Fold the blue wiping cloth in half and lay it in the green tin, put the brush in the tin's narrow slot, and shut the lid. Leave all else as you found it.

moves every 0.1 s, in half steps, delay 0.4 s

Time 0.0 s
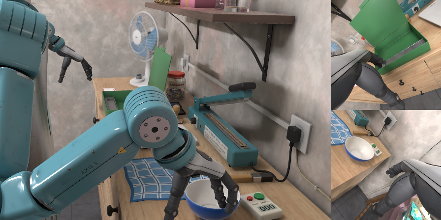C519 R520590380500600500587500549096t515488623i521606624m504606625e441581364 L414586596500600500413500451096t515512623i521394624m504394625e340574552

hold
R499500508t500506501i500494501m500494500 L512500488t500494501i500506501m500506500
R498498521500502500500t500511501i500489501m500488500 L530500467500502500500t500489501i500511501m500512500
R497498536500504500500t500511501i500487501m500488500 L548500445500504500500t500489501i500513501m500512500
R496498549500506500500t500512500i500488500m500488500 L562502429500506500500t500488500i500512500m500512500
R496498555500506500500t500512500i500489500m500488500 L570502419500506500500t500488500i500511500m500512500
R496498555500506500500t500512500i500489500m500488500 L573500418500506500500t500488500i500511500m500512500
R496498555500506500500t500511500i500490500m500489500 L573500418498506499500t500493500i500506500e560516522
R496498555500506500500t500509500i500495500m500498500 L573500418498506499500t500490500i500505500m500502500e572520516
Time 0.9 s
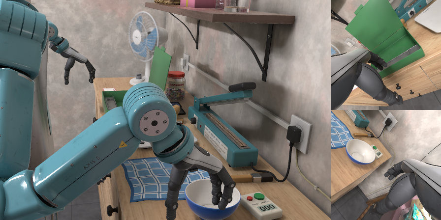C519 R520590385500600500588500547079t515499624i521593626m504594625e442581365 L421586588500600500412500453079t515501624i521407626m504406625e342575553

R496498555502506501500t500500499m500498500 L574502416498506499500t500499500i500502500m500502500e581524509
R494498554502506501500t500499500i500499500 L574502416501506498500t500497500i500504500m500504500e590524504
R493498556501506498500t501511499i500490499m500494499 L572502416500508500500t500492499i500507499m500505499e596526494
R495498557500504500500t500502501i500499500m500497500 L572500416498508499500t501478496i500515497m500508498
R496496555500504500500t500508499i500496499m500496499 L574500416498506499500t500498500i500502500m500501500
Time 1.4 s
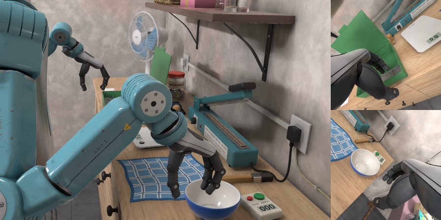C519 R519590400500600499591500542049t515516624i521579626m504581625e444584368 L440587566499600500409500457051t515485625i521420626m504418625e356578558

R496498555502506501500t499496500i500504500m500501500 L574502416498506499500t500507501i500495501
R496498555502506501500 L574502416500506500500
R496498555500506500500 L571502417500506500500
R494496554501506498500 L571502417498508499500
R494496554500506500500 L572502416498508499500i500499500
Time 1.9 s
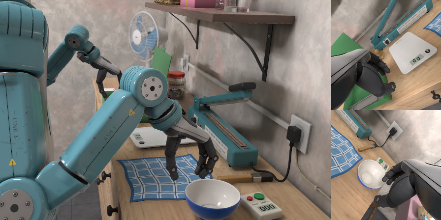C519 R517589416500600500593500537039t515521624i521574625m504576625e450586375 L461587542500600500407500463038t515478624i521427625m504424625e386585554

R496498555500506500500 L572500416e578478477
R496500555 L574500416501506498500e581460500
R495498557502504501500 L572500420501506498500e580450507
R495498557502506501500 L571502417498506499500e580446498
R497506553500506500500 L570510419498506499500e573450488
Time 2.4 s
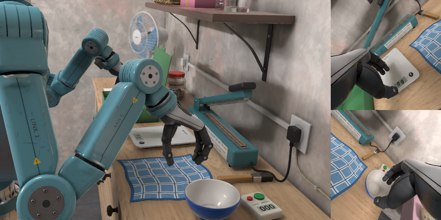C519 R516588429500600499595500532045t515517624i521577625m504577625e456588381 L478587522499600500405499468046t515483624i521423625m504423625e404585544

R495522550500506500500 L568526425498506499500e556468468
R496550540 L552552440e525494463
R496576524 L532578462496504498500
R497582512 L514586482
R498570504 L503572497
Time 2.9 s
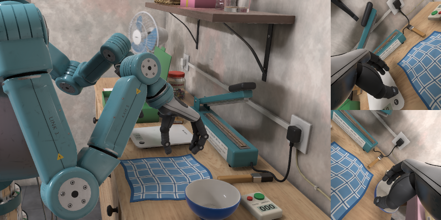C519 R515589443500600499596500527046t515517624i521577625m504577625e462590392 L496589501500600501404500473046t515484624i521423625m504423625e426573543

R500544500 L499546502
R498520499 L499522502
R500504500
R500500500500502500500 L500500500
hold
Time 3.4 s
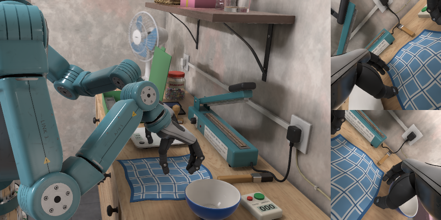C519 R515607448499600500597501526046t515516624i521577625m504578625e453592391 L503606494500600500403500475046t515484624i521423625m504423625e426575536

hold
R499520502501500498500 L498520504
R496540505502500496500 L495540507501500498500
R495552507502500496500 L494554508502500496500
R496552505502500496500 L494554508502500496500
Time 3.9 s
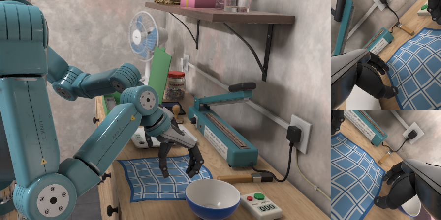C519 R515608448500600500597500525046t515516624i521577625m504578625e451592390 L503608494500600500403500475046t515484624i521423625m504423625e425576536

R497544501 L498544505
R499530502 L499530502
R500516500
L500506500
L500504500
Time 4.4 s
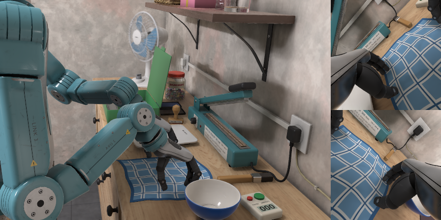C519 R514618449502600501597498525046t515516624i521577625m504578625e445593389 L502619496502600501403502475046t515484624i521423625m504423625e421579536

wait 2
Rt501505500i500495500m500496500 Lt500495500i500505500m500505500
R500504500 L500506500
Ri500495500m500496500 Li500505500m500505500e502498505
Rt500504500i500496500m500496500 Lt501495500i500505500m500505500
Rt500504500i500496500m500496500 Lt501495500i500505500m500505500
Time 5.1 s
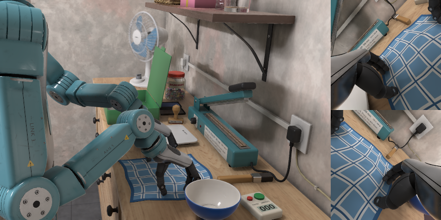C519 R514621449502600501597497525045t515517624i521577625m504578625e444593388 L502621496502600501403502475046t515484624i521423625m504423625e420580536

Ri500496500m500496500 Li500505500m500505500
Rt500504500i500496500m500496500 Lt501494500i500505500m500505500
Rt500504500i500496500m500496500 Lt501494500i500505500m500505500
Rt500505500i500495500m500496500 L501506503t501493500i500506500m500505500
Ri500495500m500496500 Lt501493500i500506500m500505500
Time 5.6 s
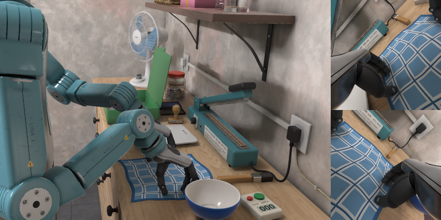C519 R513621449502600501597498525035t515520624i521570625m504571625e444593388 L502621495502600500403502475035t514481625i521431625m504431625e421579536

Rt501505500i500495500m500496500 Lt501493500i500506500m500505500
Rt501505500i500495500m500496500 Lt500492500i500506500m500505500
Rt500506500i500495500m500496500 Lt500492499i500506500m500505500
Rt500506500i500495500m500496500 Lt500491499i500506500m500505500
Rt500506500i500495500m500496500 Lt501492499i500506499m500505500
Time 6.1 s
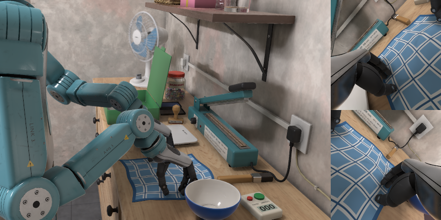C519 R513621449502600501597498525025t515524624i521562625m504564625e444593388 L502621495502600500403502475021t515476625i521440626m504439625e421579536

Rt500506500i500495500m500496500 Li500507499m500505500
Rt500506500i500494500m500496501 Lt501494500i500506499m500505500
Rt500507499i500494499m500496500 Lt500494500m500505500
R503506499t500507500i500494499m500495500 Lt500494500m500504500
Rt500506500m500494500 Lt500492500
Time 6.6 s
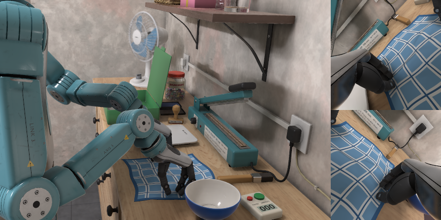C519 R513621449502600501597498525012t515530625i521555626m504558625e444593388 L502621495502600500403502475004t515467625i521449625m504447625e421579536

Rt501506500m500495500 Lt501490499
Rt500508500m500494500 Lt501488496i499505498m500503498
Rt500509499 Lt503474490i498513494m501508496
Rm500499499 Lt505463481i497521488m501511493
Rt502518493i499492496m500494496 Lt506460479i497523487m501512493
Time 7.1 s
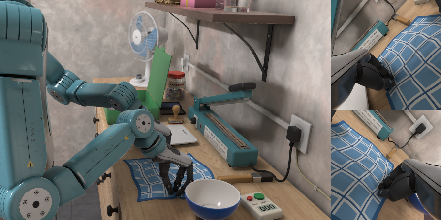C519 R514621449502600501597497525000t515536625i521547625m504552626e444593388 L502621495502600500403502475000t514465626i521453625m504453626e421579537

Rt504531486i498483492m501490494
Rt506539479i496477487m501488493 Lt506463480i497519489
hold
hold
Rt507536480
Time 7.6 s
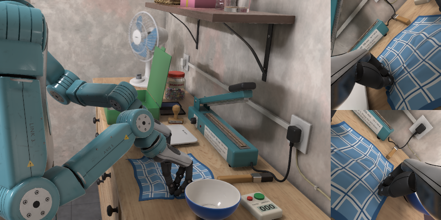C519 R514621449502600501597497525000t514540626i521547624m504547625e444593388 L502621495502600500403502475000t514460625i521457623m504453625e421579536

R502506501 L499508502t507467482m502513492
hold
R501506498
R501508498 L499510502
hold
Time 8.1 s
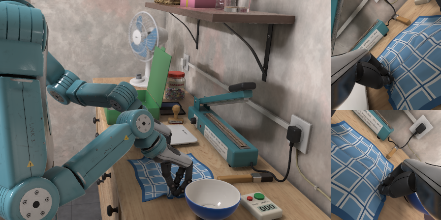C519 R514621449503600501597497525000t513543624i521544624m505547625e444593388 L502621495503600501403503475000t512456623i521457623m504452626e421579536

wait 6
R502508501 L502510501
hold
L500510500
R499508502 L500510500
L501510498
R501506503
L499508497
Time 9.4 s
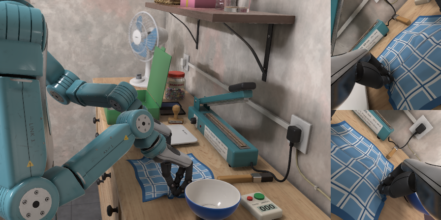C519 R514621449503600501597497525000t513543624i521545624m505547625e444593388 L502621495503600501403503475000t513455623i521458623m504451626e421579536

R501502503 L499506497
R499498502 L499502497
R499492502 L501494498
R499482502 L501486498
R500472500 L500474500
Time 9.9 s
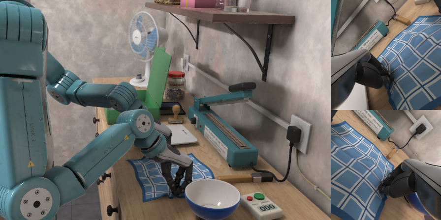C519 R514621450503600501597497525000t513544624i521545624m505547625e444593389 L502621495503600501403503475000t513455623i521458623m504451626e421579536

R500466500 L500468500
R500474500 L500472500
R500486500 L500486500
hold
R500500500 L500500500
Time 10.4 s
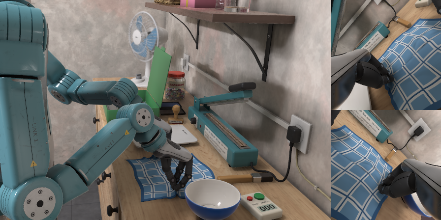C519 R513616450503600501597497525000t513544624i521545624m505547625e445593390 L502616495502600501403502475000t512453622i521458623m504450627e422579536

Rt502499500i500506501m499503500
Ri500506502m499504501
Rt502505498i500501500m499501500
Rt502517493i499491496m500496498
Rt502510496i500494497m500498498
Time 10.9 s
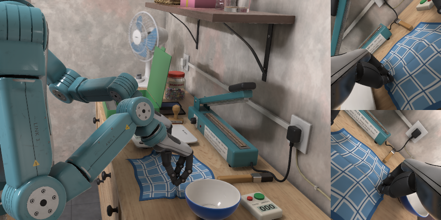C519 R514614450503600501597497525000t513544624i521545624m505547625e446593390 L502614495502600501403502475000t512453622i521458623m504450627e422578537

Rt501503499i500499500m500500499
Rt501501499m500501500
Rt501500500i500499500 Lt507473485i497516491m501514492
Rt500494500i501505500m499507501 Lt506486493i499502499m501505495
Rt500484501i501516501m499516501 Lt504508500i501487502m500491500
Rt500479501i501521501m500518501 Lt503521502i501476503m500483498
Rt501484500i499517500m501514500 Lm500485499
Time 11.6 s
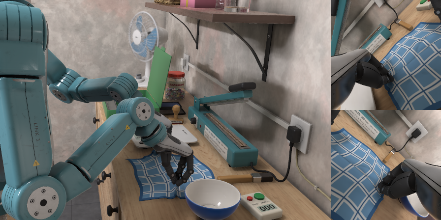C519 R514614450503600501597497525000t514544623i523551626m503551625e446593390 L502614495502600501403502475000t512453622i521458623m504450627e422578536

Li501484501
Ri498503499 Li499494500
hold
Rt501500501i499499500
hold
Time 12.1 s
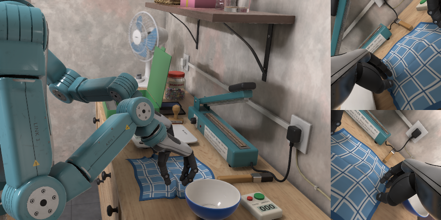C519 R514614450502600501597497525029t514524624i524569626m503569626e446593390 L502614495502600501403502475016t514468624i522438626m504436625e422578536

R502502501 L502500501
R505502502 L505502502
R510502502499500502500 L508502506
R512504503 L510502507499500502500
R512506503 L511504509
R512508503499502502500 L511508509
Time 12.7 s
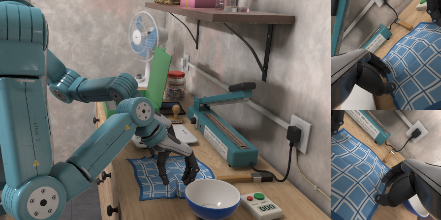C519 R514614450503600501597497525034t515522625i521571626m504571626e446593390 L502614495502600501403502475027t515474624i521432626m504432625e423578536

R510514502 L510514507
R504520502 L505520504
R500524500 L502524501500502500500
R500526500 L500526500
R500524500 L500524500
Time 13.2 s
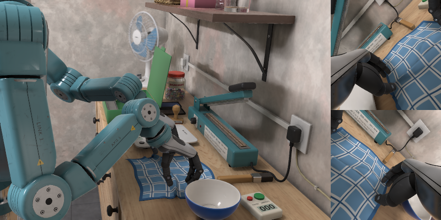C519 R516615451501600500597499525034t515522625i521571626m504571626e448593392 L504615497501600500403501475027t515474624i521432626m504432625e423577536

hold
hold
hold
R500508500t500504500i500494500m500495500 L500508500t500497500i500505500m500504500
Rt500510500i500493500m500490500 Lt500496500i500506500m500505500
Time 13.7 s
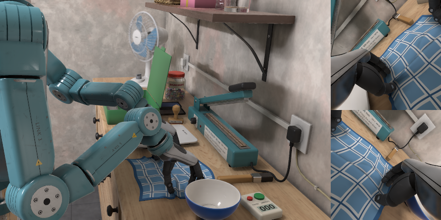C519 R517621451501600500597499524034t515522625i521571626m504571626e447593392 L505621497501600500403501476026t515474624i521433626m504433625e422578536

R501510498t500511500i500493500m500492500 L499510502i500506500m500505500
Rt500507499i500493499m500494499 Lt501496500i500505500m500505500
R503512499t501507498i500494499 Lt501496500
Rt502520493i499486495m501493497
Rt504530488i499482492m501490496 L499512502t501500500i500502499
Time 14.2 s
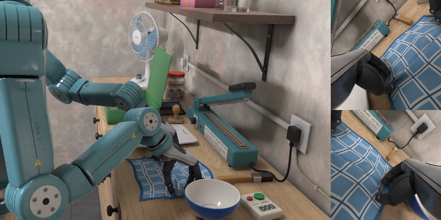C519 R517621451501600500597499524024t515526625i521566626m504565626e447593392 L505621497502600500403502476021t514472624i521437626m504436625e422578536

Rt503525489i499485493 Lt501489497i500510497m500504499
Rt502518492i499489495 Lt502479493i500515494m500507497
Rt502515494i499490496m500497499 L499510502t503478492i499514495m500507497
Rt501512495i499491497 Lt501488496i499508497m500503499
Rt501509497i500493498m500498500 Lt501492497i499505498m500501500
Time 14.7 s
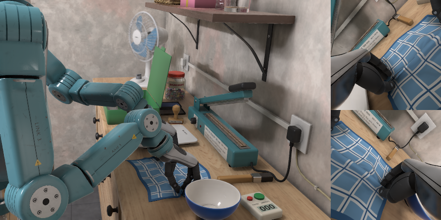C519 R517622451501600500597499524000t516541621i521554623m505555623e447593392 L505621497502600500403502476014t515470624i521441625m504441625e422578536

Rt501506499i500495499m500499501 Lt501495499i500504499m500500501
Rt501512496i499491497m500497499 Lt501489496i500508497m500502499
Rt502517493i499488495m500495498 L499508502t502482493i499513495m500505498
Rt502518493i499487495 Lt502481492
R500506500m500495498 Lm500505498
Rt502518492m500495498 L499510502t503480492i501514494
Rt502519492i499485494m500494498 L499508502t503479492i501514494
R499506502 L498508499m501505499
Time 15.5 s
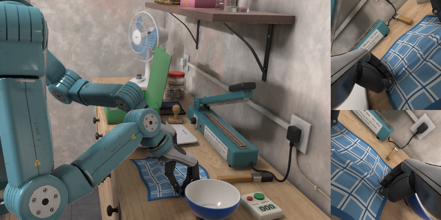C519 R517622451501600501597499524000t516541622i521554624m504554623e447593392 L505621497502600500403502476000t515462622i520448624m504447623e422579536

L499508497t502479491i497514494m501505498
R498504504t502520491m501494497 L501504498i498515494
R498500504i499484493 L500502500t502478491m500505498
R499492502 L500494500t502478491i497515493
R500482500 L498484499i493512494m500506498e508492506
R500472500 L500472500t502479491
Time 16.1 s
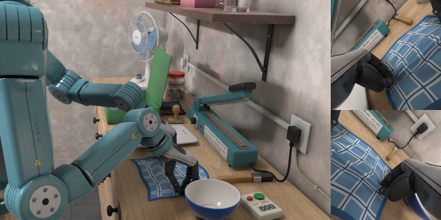C519 R517621451501600501597499524000t516541622i521554625m504553624e447593392 L505621497502600500403502476000t515461623i521448624m505449623e422579535

R500468500 L500468500t503479491i495514494
R500472500 L500472500i500517493
Li502518492m501507496
Lt506478490m501508496
Li500518492
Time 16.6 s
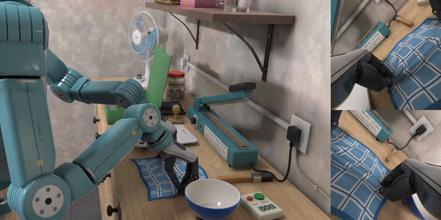C519 R517618452501600500597499524000t515541622i520554625m504552623e448594393 L505618497501600500403501476000t512459623i520448625m504449624e423577536

hold
hold
Lt504477490
hold
Re521492481
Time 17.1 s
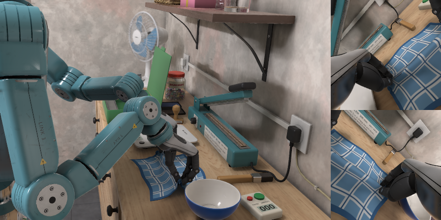C519 R517614452501600500597499524000t515541622i520554625m504552623e449593393 L505615497501600500403501476000t513460623i520448625m505449625e424577537

R502500501e549478454
Re565464441
R500500500e569456443
Re568452449
Re568450455
Re566446463
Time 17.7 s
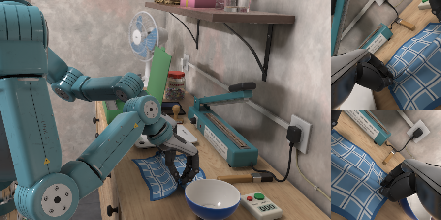C519 R517614452501600500597499524000t515541622i520554625m504552623e457589386 L505615497501600500403501476000t514460623i522449625m505449624e424577537

Re564444469
Re561444476
Re556446483
Re551446487
Re549446493
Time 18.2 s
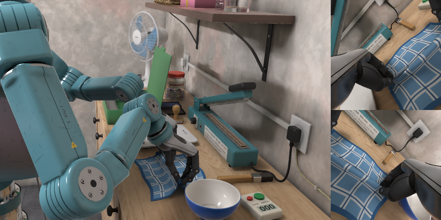C519 R517614452501600500597499524000t515541622i520554625m504552623e475576375 L505615497501600500403501476000t514460623i522449625m505449624e424577537

Re545448498
Re541450501
Re538450503
Re534452506
Re531454509
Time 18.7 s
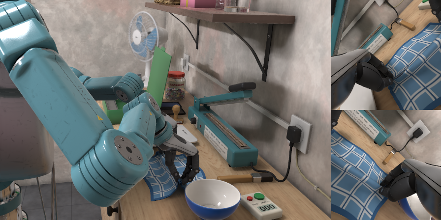C519 R517614452501600500597499524000t515541622i520554625m504552623e486565372 L505615497501600500403501476000t514460623i522449625m505449624e424577537

Re530456511
Re529456513
Re529456515
Re527456518
Re526454520
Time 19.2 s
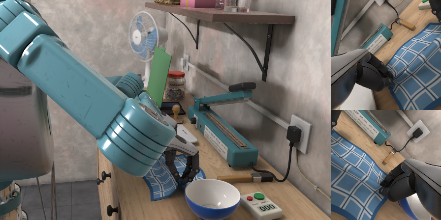C519 R517614452501600500597499524000t515541622i520554625m504552623e495552373 L505615497501600500403501476000t514460623i522449625m505449624e424577537

Re525454524
R500488500e519458517 L500486500
R498464499e508464501 L500462500
R498436499498500499500e501466487 L500436500
R500414500e499462482 L501414498
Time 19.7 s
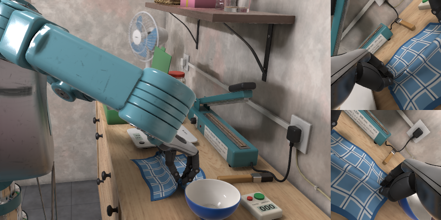C519 R517614452501600500597499524000t515541622i520554625m504552623e502541377 L505615497501600500403501476000t514460623i522449625m505449624e424577537

R499404502499498497500e499458482 L500402500501500498500
R498398504501500498500e497456486 L501398503
R488406517501504498500e508460512 L495406515501502498500
R474420539501508498500 L486420537501508498500e510462546
R459444563499512497500e536472592 L479444563500512500500e494454585
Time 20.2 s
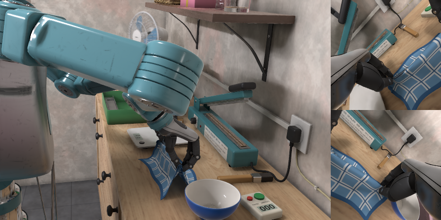C519 R517602452502600500597499524000t515541622i520554625m504552623e505531377 L505603496501600500403502476000t514460623i522449625m505449624e427573538

R450466579499516497500e539482626 L476466579498516499500e472456599
R444484584499518497500e530494642 L471484586498516499500e452474590
R441490585500518500500e514492648 L469488587501518498500
R441490585500516500500e499466648 L470490585501518498500e436500562
R443490586501516498500e482444647 L471492588498518499500e436502553
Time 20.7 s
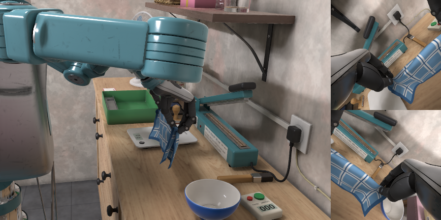C519 R511580461504600500598496518000t515541622i520554625m504552623e511520392 L503580506504600501402504482000t514460623i522449625m505449624e430561553

R441492585499518497500e466438642 L471492588498518499500
R441490585501518498500e455452629 L472490588501518498500
R442490584501518498500e454490611 L471490586501518498500
R445492581500516500500e454516596 L473492582500516500500
R452494571500514500500e457526579 L475492572500514500500
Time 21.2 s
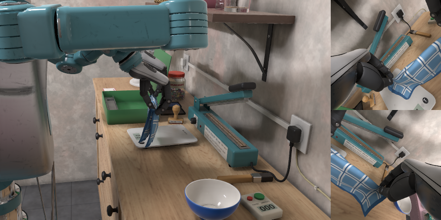C519 R497577481505600500600495504000t515541622i520554625m504552623e511514423 L496577526505600500400505496000t514460623i522449625m505449624e417560567

R463494556501510498500e463530560 L482494557501510498500
R476496535501508498500e479530534 L489496535501506498500
L496498514500504500500
hold
L500500500
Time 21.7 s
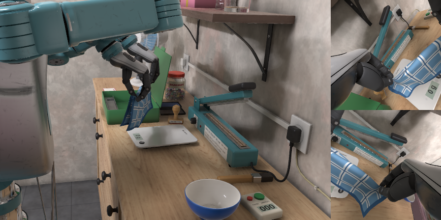C519 R483575502506600498599493488000t515541622i520554625m504552623e499511452 L488575548506600499401506512000t514460623i522449625m505449624e400556578

R500500500
hold
B501503504
B505510515
B510521531
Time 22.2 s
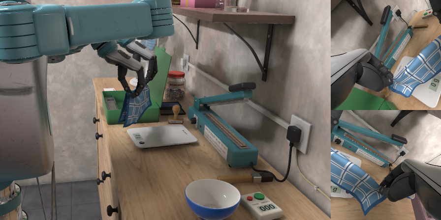C519 R480574507507600498599493485000t515541622i520554625m504552623e496515457 L487574552507600499401507515000t514460623i522449625m505449624e397554580

B515531547
B518539559
B519544566
B520546569
B519545567
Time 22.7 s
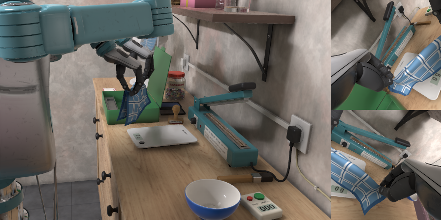C519 R477574515507600499599493490000t515541622i520554625m504552623e496515466 L482574560506600500401506510000t514460623i522449625m505449624e391554585

B518541561
B515534550
B511524537
B506513521
hold
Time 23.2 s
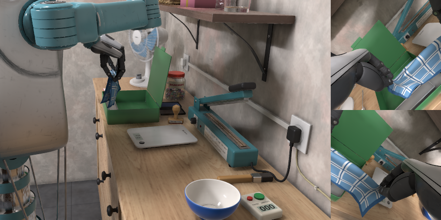C519 R453574563507600500598493516000t515541622i520554625m504552623e483515524 L446574609507600501402507484000t514460623i522449625m505449624e349554608

Rt503520491
hold
hold
hold
hold
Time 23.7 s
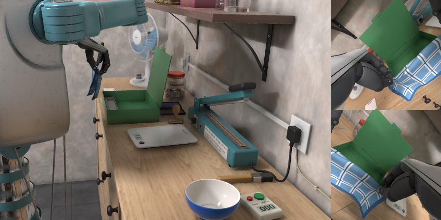C519 R441574578507600501596493525000t515541622i520554625m504552623e477515538 L430574623507600501404507475000t514460623i522449625m505449624e337554612

hold
hold
hold
hold
hold
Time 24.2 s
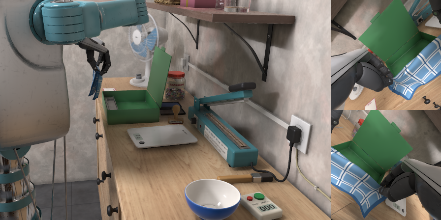C519 R442574577507600501596493525000t515541622i520554625m504552623e477515538 L431574622506600501403507475000t514460623i522449625m505449624e337554612

hold
hold
hold
hold
hold
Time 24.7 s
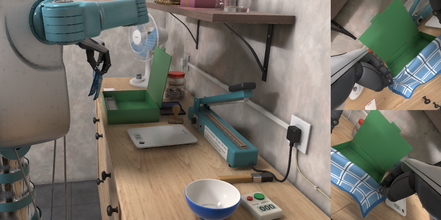C519 R442574577507600501596493525000t515541622i520554625m504552623e477515538 L431574622506600502403507475000t514460623i522449625m505449624e337554612

hold
hold
hold
R507524503 L507526503
R516550507501500498500e511550496 L516550507502500496500
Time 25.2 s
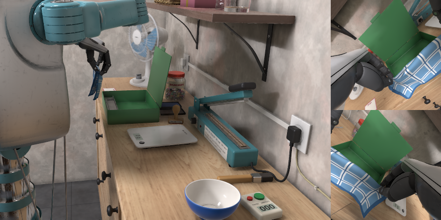C519 R442574577507600501596493525000t515541622i520554625m504552623e477515538 L431574622506600501403507475000t514460623i522449625m505449624e337554612

R535564511502500495500e514566493 L531566509503500493500
R547566512505500489500 L545566513503500488500
R559562515505500483500 L556562516505500485500
R564556517506500481500e507510494 L564556517506500481500
R566550518506500481500e506504496 L568550519507500479500
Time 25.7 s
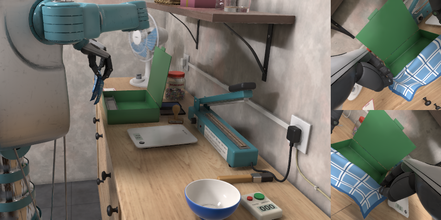C519 R444581579508600502596492525000t515541622i520554625m504552623e478519538 L433581623508600502404508475000t514460623i522449625m505449624e337557611

R570544520507500479500 L570546520506500476500
R568542519505500478500 L568544519506500476500
R564542517505500478500 L564542517505498478500
R559542515506498481500 L561542516507498479500
R555542513505498483500 L557544514506500481500
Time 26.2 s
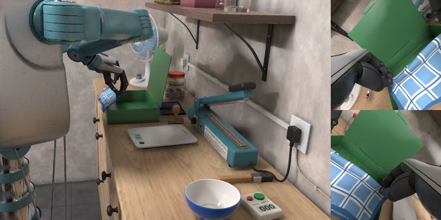C519 R461596583524597506594476524000t515541622i520554625m504552623e480527536 L449595628523597506406524476000t514460623i522449625m505449624e345566605

R549542513505500485500e500542491 L549542513505500485500
R543540512504500486500e498544490 L543538512504500486500
R535536509504500491500e498540488 L537534510505500489500
R531530509503500493500e499538487 L533530510504500491500
R527528508503500493500e500540485 L528528506501500494500
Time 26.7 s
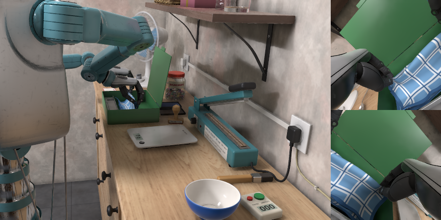C519 R478607587540591510588458523000t515541622i520554625m504552623e481533535 L466607632540591510412541477000t514460623i522449625m505449624e356572600

R524526506502500495500e502538486 L524526506501500494500
R514516502e502524490 L513516506
hold
hold
L500500500500498500500
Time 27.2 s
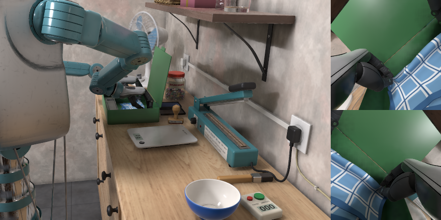C519 R487615590548587512584451522000t515541622i520554625m504552623e480544532 L475615634547587512416549478000t514460623i522449625m505449624e366570598

hold
hold
hold
R499500502e501512494
Re504532480
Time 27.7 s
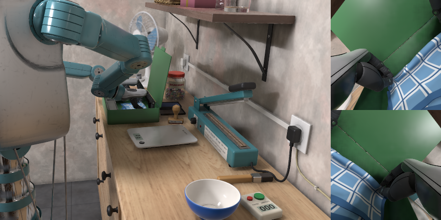C519 R488617590548587513584450522000t515541622i520554625m504552623e480547530 L477616635548587513416550478000t514460623i522449625m505449624e369569598

Re506548470
Re504554465
Re500554465
Re493554466
Re488552467
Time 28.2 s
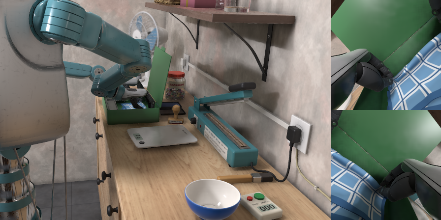C519 R488616590548587513584451522000t515541622i520554625m504552623e481550529 L476616635548587513416550478000t514460623i522449625m505449624e369569598

Re484550467
Re479550469
Re480538476
hold
R500500500
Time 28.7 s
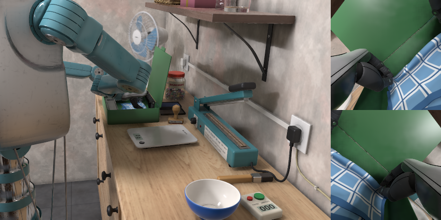C519 R488616590548587512584451522000t515541622i520554625m504552623e480564520 L477616635548587513416550478000t514460623i522449625m505449624e369569598

hold
hold
hold
Rt503518492i500485494m500496498 Lt504479491i498516493m500506497
Rt501507497i501495497m500502500 Lt503490496i499505497m499498499
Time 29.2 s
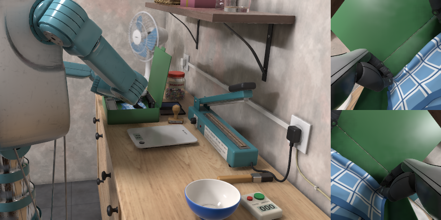C519 R488616590548587513584450522000t515541622i520554625m504552623e477571515 L476616635548587513416550478000t514460623i522449625m505449624e369569598

Rt500492501i501507500m500512502 Lt502506501i501488501m499488501
Rt500484502i501514501m500515502 Lt502515501i502484500m500483501
Rt500482502i501514501m500513501 Lt502518502i501484500m500485501
Rt500489501i500508500 Lt500511501i500491499m500492500
Rt500496500i500502500m500502500 Li500497500m500498500
hold
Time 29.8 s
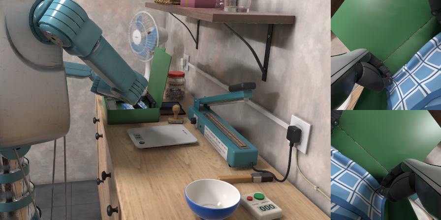C519 R488617590548587513584450522004t515539623i521557624m504559625e477571515 L477616635548587513416550478003t515461623i521443626m504442625e369569598

hold
Rt500501500 Lt500499500
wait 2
R500492500 L501492498499502502500
R500470500498500504500 L501472498499502506500
R496452500495500511500 L496454498497502512500
R490448498494500519500 L490448498494500519500
R483454495493500525500 L482450496493500525500
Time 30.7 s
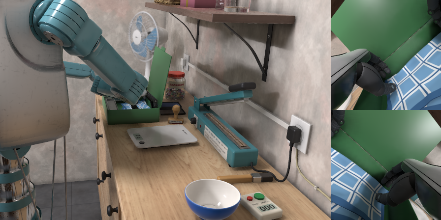C519 R488616590548587513584450522027t515526624i521568625m504568625e477571515 L477616634548587513416550478028t515475624i521431626m504431625e369569598

R479460493492500529500 L477456497494500528500
R478466486492498529500 L471452501494500530500
R484472471492496529500 L465434511492500527500
R493478456492492529500 L454422526494500524500
R501484442491488525500 L440424537494504519500
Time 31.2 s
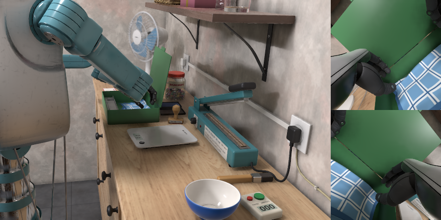C519 R486607589537593510589462524027t515526624i521568625m504568625e481568515 L474606634537593509410538477028t515474624i521431626m504432625e367566601

R513490431493484516500e550500435 L428442545495510515500
R525496423495480511500 L415466550498516514500
R532502418497478507500 L407484553499520513500
R534504417497476503500 L404492556497522512500
R537504416497474503500 L409492554497522512500
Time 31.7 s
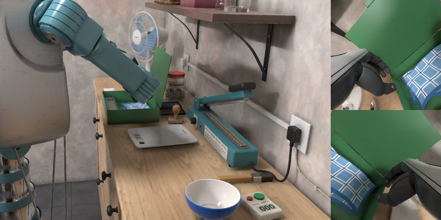C519 R482600578510599503594489532027t515526624i521568625m504568625e490568504 L460588639514599504404514477028t515474624i521431626m504432625e362554611

R544504410498470504500e549458373 L416494548498520510500
R552502405498468504500e546436359 L433496538499514508500
R559500406497464501500 L457496525499508506500
R563498412497462501500 L479498513500504504500
R565498415499462502500
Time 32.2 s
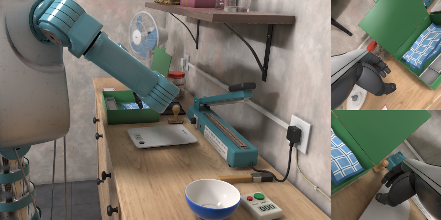C519 R489600559505600502586494550027t515526624i521568625m504568625e501566482 L438585652504600501400504493028t515474624i521431626m504432625e353549615

R565496415499462502500
R566496413500462500500 L500500500500500500500
R566496413500462500500 L500500500
R565498411501464503500
R559496419501468503500
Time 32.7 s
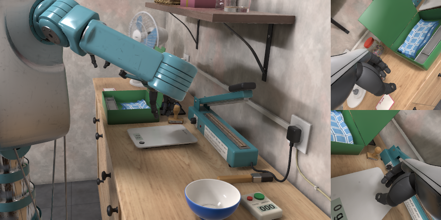C519 R505600533503600502563497578027t515526624i521568625m504568625e508538440 L428584658500600500400500501028t515474624i521431626m504432625e350546616

R546496439502476501500
R531498459501482498500
R524500465500486500500
R524500465500486500500
R527500464500486500500
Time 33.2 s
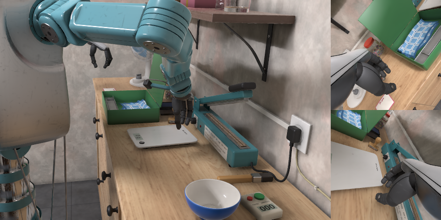C519 R520599512501600502538497593027t515526624i521568625m504568625e502516426 L428584658500600500400500501028t515474624i521431626m504432625e350546616

R529500458498486499500
R530500452500484500500
R531498450500482500500
R536500442500480500500
R546500424500474500500
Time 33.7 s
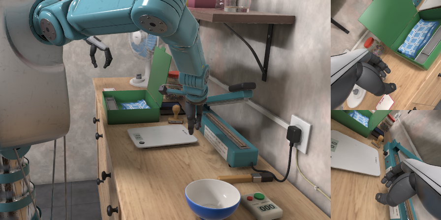C519 R528599501501600503524497597027t515526624i521568625m504568625e499507425 L428584658500600500400500501028t515474624i521431626m504432625e350546616

R556502411500470500500
R560502406500468500500
R564514419500468500500
R570534439498470499500
R567550466498474499500
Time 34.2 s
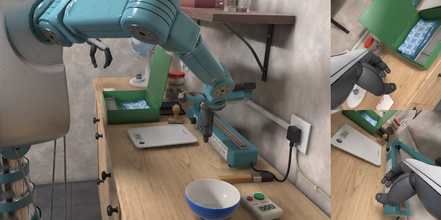C519 R537599487501600503508497600027t515526624i521568625m504568625e496511420 L428584658500600500400500501028t515474624i521431626m504432625e350546616

R553552488498482499500
R532542501498490499500
hold
hold
hold
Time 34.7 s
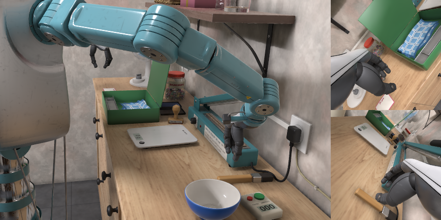C519 R554604469500600504481496598027t515526624i521568625m504568625e503523428 L428584658500600500400500501028t515474624i521431626m504432625e350546616

hold
R497524497499502502500
R492548492
R492554492
R497542497
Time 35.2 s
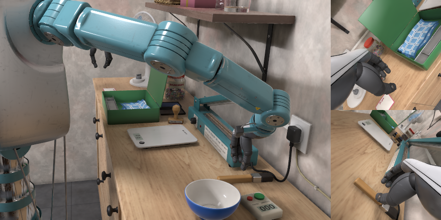C519 R558610469500600504477496597027t515526624i521568625m504568625e507529434 L428584658500600500400500501028t515474624i521431626m504432625e350546616

R500522500
R500508500
hold
hold
hold
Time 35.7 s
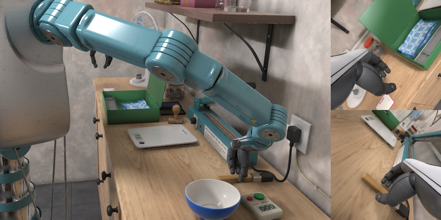C519 R557619468499600503478497597027t515526624i521568625m504568625e508534438 L428584658500600500400500501028t515474624i521431626m504432625e350546616

Rt500504500i500495500m500495500
hold
Ri500494500m500495500
Rt500503500i500494500m500495500
Rt500503500i500494500m500495500
Ri500494500m500495500
Rt500499500i500500499m500497500
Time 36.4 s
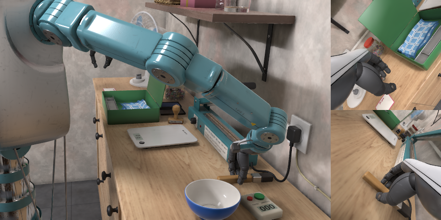C519 R557620468499600503478497597021t516528624i521565626m504565625e508535438 L428584658500600500400500501028t515474624i521431626m504432625e350546616

Rt500505499i500496498m500499499
Rt501511497i500493497m500498498
Rt501515496i500491497m500497498
hold
hold
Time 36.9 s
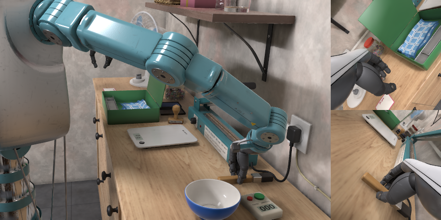C519 R557620468499600503478497597015t515529625i521559626m504559626e508535438 L428584658500600500400500501028t515474624i521431626m504432625e350546616

R492478499498502499500m500496498
R481454498
R462432497495500498500
R444426504490502498500
R432432525488508497500
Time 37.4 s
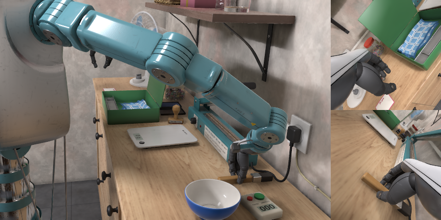C519 R557620468499600503478497597013t515531624i522559625m504559625e508535438 L428584658500600500400500501028t515474624i521431626m504432625e350546616

R428448554490514498500
R433470578494518499500
R440486594497522503500
R442494597498524504500
R442496597497526501500
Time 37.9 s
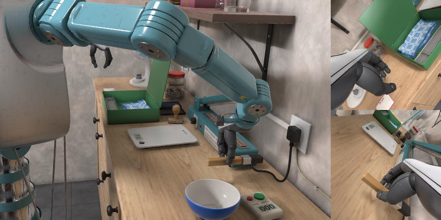C519 R546605469501600496481504598013t515531624i522559625m504559625e500517423 L428584658500600500400500501028t515474624i521431626m504432625e350546616

R442496597497526501500
R442496599499526502500
R442498597500530500500
R443498595500532500500
R444498593501536498500
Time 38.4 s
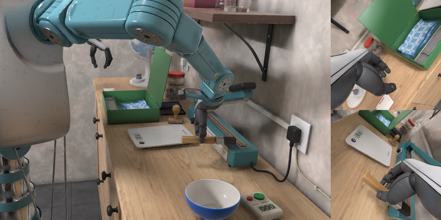C519 R531600491500600491501509600013t515531624i522559625m504559625e499512423 L428584658500600500400500501028t515474624i521431626m504432625e350546616

R447498591501538498500
R449498587503540497500
R449500582503540497500
R450500581505540498500
R450502581505538498500e506588596
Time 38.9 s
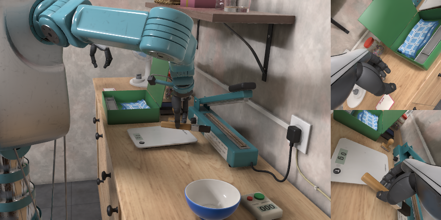C519 R515600516497599490526511596013t515531624i522559625m504559625e505523431 L428584658500600500400500501028t515474624i521431626m504432625e350546616

R447502582503538497500e497584612
R444500584501538498500e487580625
R438500587501536498500e473572632
R436500588502534496500e462562636
R435498589502530496500e452548634
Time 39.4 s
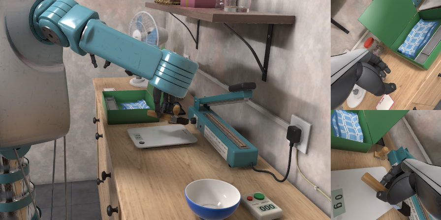C519 R502600539496600494558507581013t515531624i522559625m504559625e509547450 L428584658500600500400500501028t515474624i521431626m504432625e350546616

R433500589501528498500t502513496e444534628
R432498590503526499500
R432498590503526497500
R433498589502528496500
R433498589502528496500
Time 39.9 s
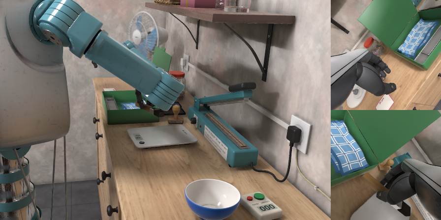C519 R486599562497600497581504559013t515531624i522559625m504559625e502564485 L428584658500600500400500501028t515474624i521431626m504432625e350546616

R433498589503526497500e414482598
R431502588503524497500e416464592
R434508587503518499500e423446586
R438514582501512498500e425436576
R452516566e436446557
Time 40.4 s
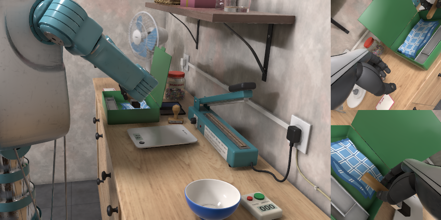C519 R469599585499600499593502537013t516531624i522559625m504559625e482567515 L428584658500600500400500501028t515474624i521431626m504432625e350546616

R466514548502502501500e448460539
R484510528e472480518
hold
R500502500
hold
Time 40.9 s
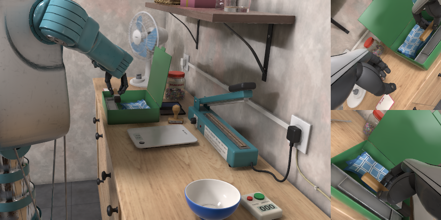C519 R453601606501600499597499522013t516531624i522559625m504559625e461554536 L428584658500600500400500501028t515474624i521431626m504432625e350546616

hold
hold
R495514498e499500502
R490528493500502500500e497500501
R493530495e497500501
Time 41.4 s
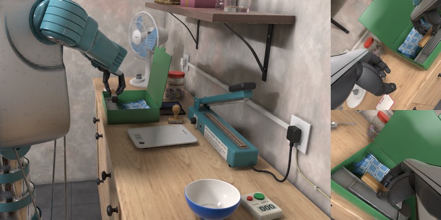C519 R451603610500600500597500522013t516531624i522559625m504559625e458552538 L428584658500600500400500501028t515474624i521431626m504432625e350546616

R497526497e498500499
R500522500e496500500
R500518500e497500501
R500512500
R500504500
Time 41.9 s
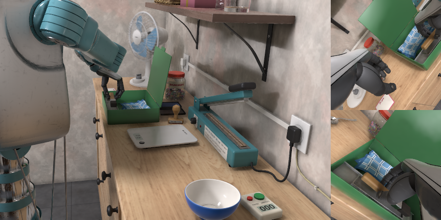C519 R449608609500600500598500521013t516531624i522559625m504559625e458552538 L428584658500600500400500501028t515474624i521431626m504432625e350546616

hold
hold
Rt501507499i499496499m500498500
Rt501500500i500499500m500499500
Rt500499500i500501500m500501500
Rt500499500i500501500m500502500
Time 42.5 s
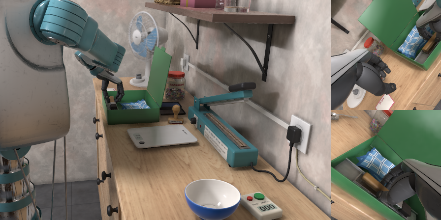C519 R449611609500600500598500521013t516531624i522559625m504559625e457552539 L428584658500600500400500501028t515474624i521431626m504432625e350546616

Rt500499500i500502500m500503500
Rt500498500i500502500
hold
Rt500500499i500503500m500502500
Rt500501500
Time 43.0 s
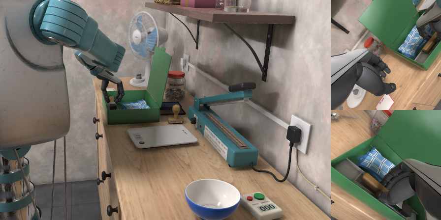C519 R449611609500600500598500522017t516529624i522561626m504561625e457552539 L428584658500600500400500501028t515474624i521431626m504432625e350546616

hold
Rm500501500
R502500501
Rt499500500
R502498501
R502490501
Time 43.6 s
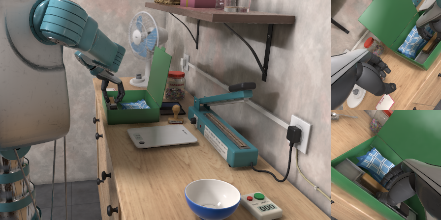C519 R449611609500600500598500521021t516528624i522564626m504564625e457552539 L428584658500600500400500501028t515474624i521431626m504432625e350546616

R504474502i499501500
R504454502502498496500e519468506
R506438501502496490500e524458510
R508432501503494488500e522460510
R508436501501496487500
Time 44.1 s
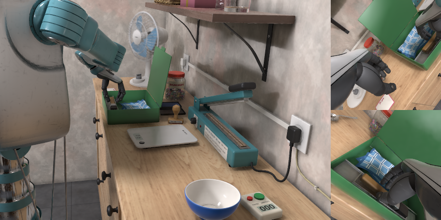C519 R450609609500600500598500521021t515528624i522564626m504565625e457552539 L428584658500600500400500501028t515474624i521431626m504432625e350546616

R506452501502496490500
R502476501
R502494501
hold
hold
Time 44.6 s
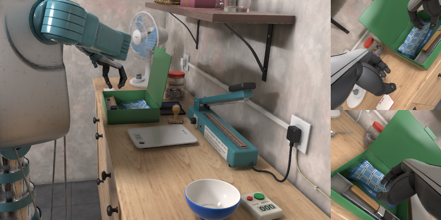C519 R452594610509600502596491525021t515528624i521565626m504565625e462543540 L428584658500600500400500501028t515474624i521431626m504432625e350546616

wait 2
R512506473499500502500 L511482494500498496500t500501500m500499500
R524510445498498505500e568500475 L523462488501496492500
R534514421497496507500e590502459 L532446481502494490500
R540516408496496509500e594498449 L538440477501492487500
R541518402496496509500e593494442 L542438473499490487500
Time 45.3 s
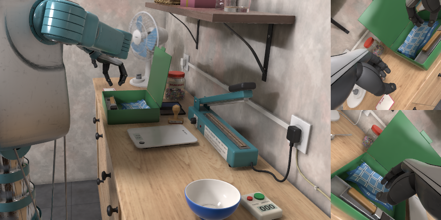C519 R452592609510599503596490526021t515528624i521565626m504565625e463542541 L428584658500600500400500501028t515474624i521431626m504432625e350546616

R542516405496496509500e587478442 L547438466499490487500
R544516410495494507500e577468444 L555444454501490487500
R542514418496494505500e567466446 L561452441502490486500
R539510430497494503500e555478448 L565462430502492486500
R535508439499494502500 L568468425501492487500
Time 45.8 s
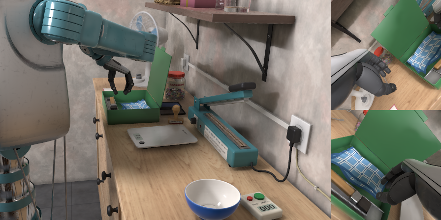C519 R461596587503600501596497529021t515528624i521565626m504565625e485542529 L438569652510599501401510494029t515475624i521431626m504431625e351544616

R536506444500494500500 L568472425500490489500
R535506445498492499500 L569472423501490487500
R533506445498492499500 L569472423503490488500
R533508445500494500500e532490442 L568472425503492488500e551496487
R531508448500496500500 L575474432501492487500
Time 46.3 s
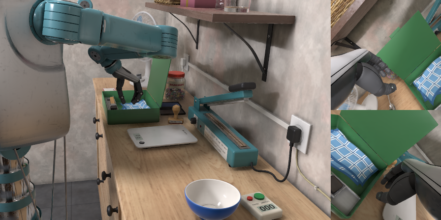C519 R472599567500600500594500535021t515528624i521565626m504565625e503536512 L457557633522597504404523485029t515475624i521431626m504431625e358545615

R527506457500496500500 L582476446501492487500
R520504469500496500500 L592480470503494488500
R512502481 L598484495503496488500
R506500492498498499500 L599492513503498488500
L593500521503500488500
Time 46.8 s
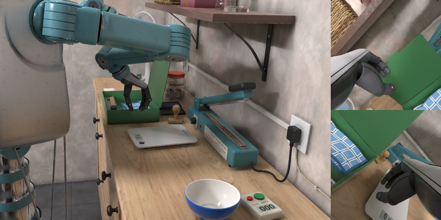C519 R480601554500600500592500540021t515528624i521565626m504565625e510535500 L474551616532595508408532478029t515475624i521431626m504431625e369545612

L564522519503500488500
L532544512504500491500
R499500502 L506554507504500491500
L496546500
L494528499500500496500
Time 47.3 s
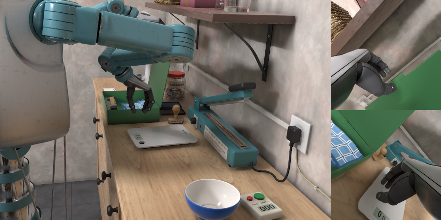C519 R482601550501600499591500542021t515528624i521565626m504565625e512534494 L499548617540591510412542477030t515475624i521431626m504431625e389540604

L498510499
hold
hold
L478498495
L459496489
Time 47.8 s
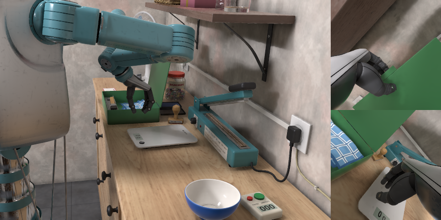C519 R482601551501600499591500542021t515528624i521565626m504565625e512534494 L500558617546588512415547478030t515475624i521431626m504431625e389547601

L445494485500498500500
L442496483e449518521
L436500481
L432504481
L426510481
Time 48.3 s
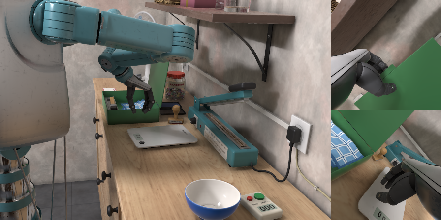C519 R482601551500600499591500542021t515528624i521565626m504565625e512534494 L495558616546588512415547478030t515475624i521431626m504431625e385549603

L422518479
L422528479
L422538479
L426546481
L432552481
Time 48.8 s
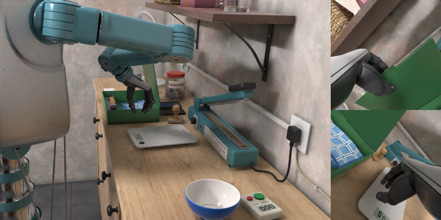C519 R482601551500600499591500542021t515528624i521565626m504565625e512534494 L475559610546588512415547477030t515475624i521431626m504431625e366557608

L440562483501500498500
L447570486502500496500
L455572489502500495500
L461572490502500495500
L467572490501502492500
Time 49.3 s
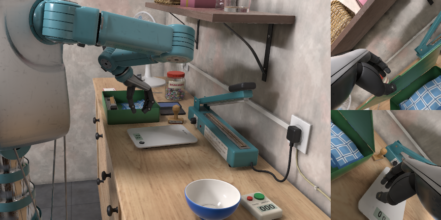C519 R482601551500600499591500542021t515528624i521565626m504565625e512534494 L458570606546588512415548477030t515476625i521431626m504431625e350564606

L471570492501502492500
L476562496502500495500
L482552496502500495500
L488546497
L493540497500500496500
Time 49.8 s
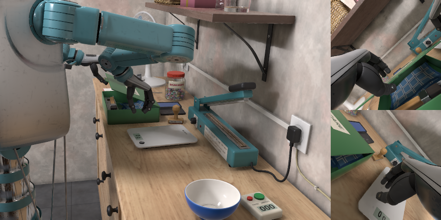C519 R482601551500600499591500542021t515528624i521565626m504565625e512534494 L447589603551585514418553478030t515476625i521431626m504431625e332573598

L496532498
L496528498
L498524499
L498520499
L497518501
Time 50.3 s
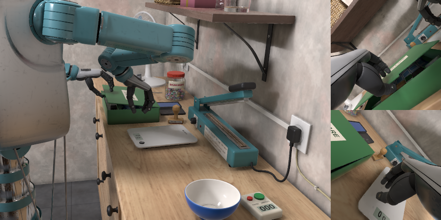C519 R482601551500600499591500542021t515528624i521565626m504565625e512534494 L443601602555582514421557479030t515476625i521431626m504431625e325578590

L498518499
L498516499
L498518499
L500516500
L500514500i500500499m500502500
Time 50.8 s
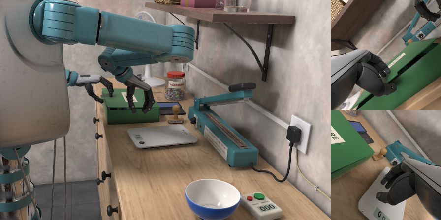C519 R482601551501600499591500542021t515528624i521565626m504565625e512534494 L443606602555582515421557479030t515476625i521431626m504430625e325580587

hold
hold
Lm500502500
L495502498498500504500t500506500i500494501m500495501e497492512
L485494495498500510500t500512500i500488501m500488501
L477478497495500517500t500514500i500486500m501484500
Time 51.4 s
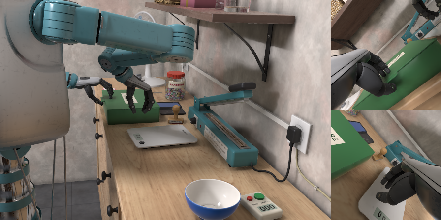C519 R482601551501600499591500542021t515528624i521565626m504565625e512534494 L443608602556582515421558479030t515476624i521431625m504430625e324580586

L477458503493500521500m500489499
L478440515492500527500m500496500
L481420524491500531500m500501500
L484416528491500531500
L486430522493500525500
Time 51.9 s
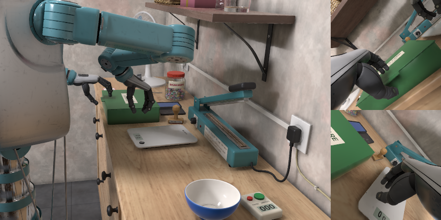C519 R482601551501600499591500542021t515528624i521565626m504565625e512534494 L438604601547587513416549477058t515489625i521417625m504415626e323575592

L492456514495500517500
L496480505
L499496502499500502500
L500500500
hold
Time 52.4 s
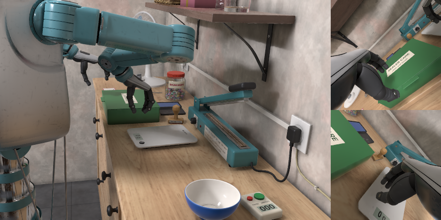C519 R482601551501600499591500542021t515528624i521565626m504565625e512534494 L434588606526596507407527475060t515491624i521416625m504415626e327561606

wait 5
Rt500495500i500505500m500506500
Rt500489500i500511500m500511500
Rt500485500i500515500m500516500
Rt500485500i500514500m500514500
hold
Rt500495500
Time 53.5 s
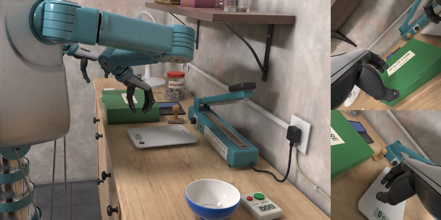C519 R482601551501600499591500542027t515526624i521568626m504568625e512534494 L433587607524597507407525475060t515491624i521416625m504415626e328559607

hold
hold
hold
hold
hold
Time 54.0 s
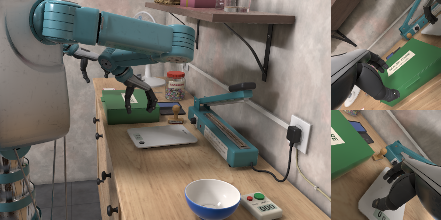C519 R482601551501600499591500542059t515509625i521584626m504584625e512534494 L433587607524597507407525475060t515491624i521416625m504415626e328559607

hold
hold
hold
hold
L501500498
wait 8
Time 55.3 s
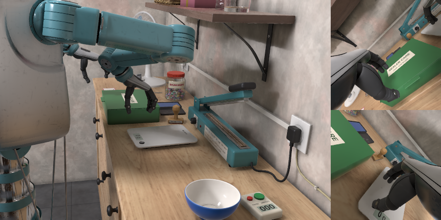C519 R482601551501600499591500542060t515509625i521584626m504584625e512534494 L434587607524597507407525475060t515491624i521416625m504415626e328559607

hold
hold
hold
hold
hold
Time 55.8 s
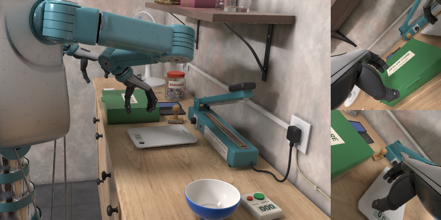C519 R482601551501600499591500542060t515509625i521584626m504584625e512534494 L434587607524597507407525475060t515491624i521416625m504415626e328559607

done
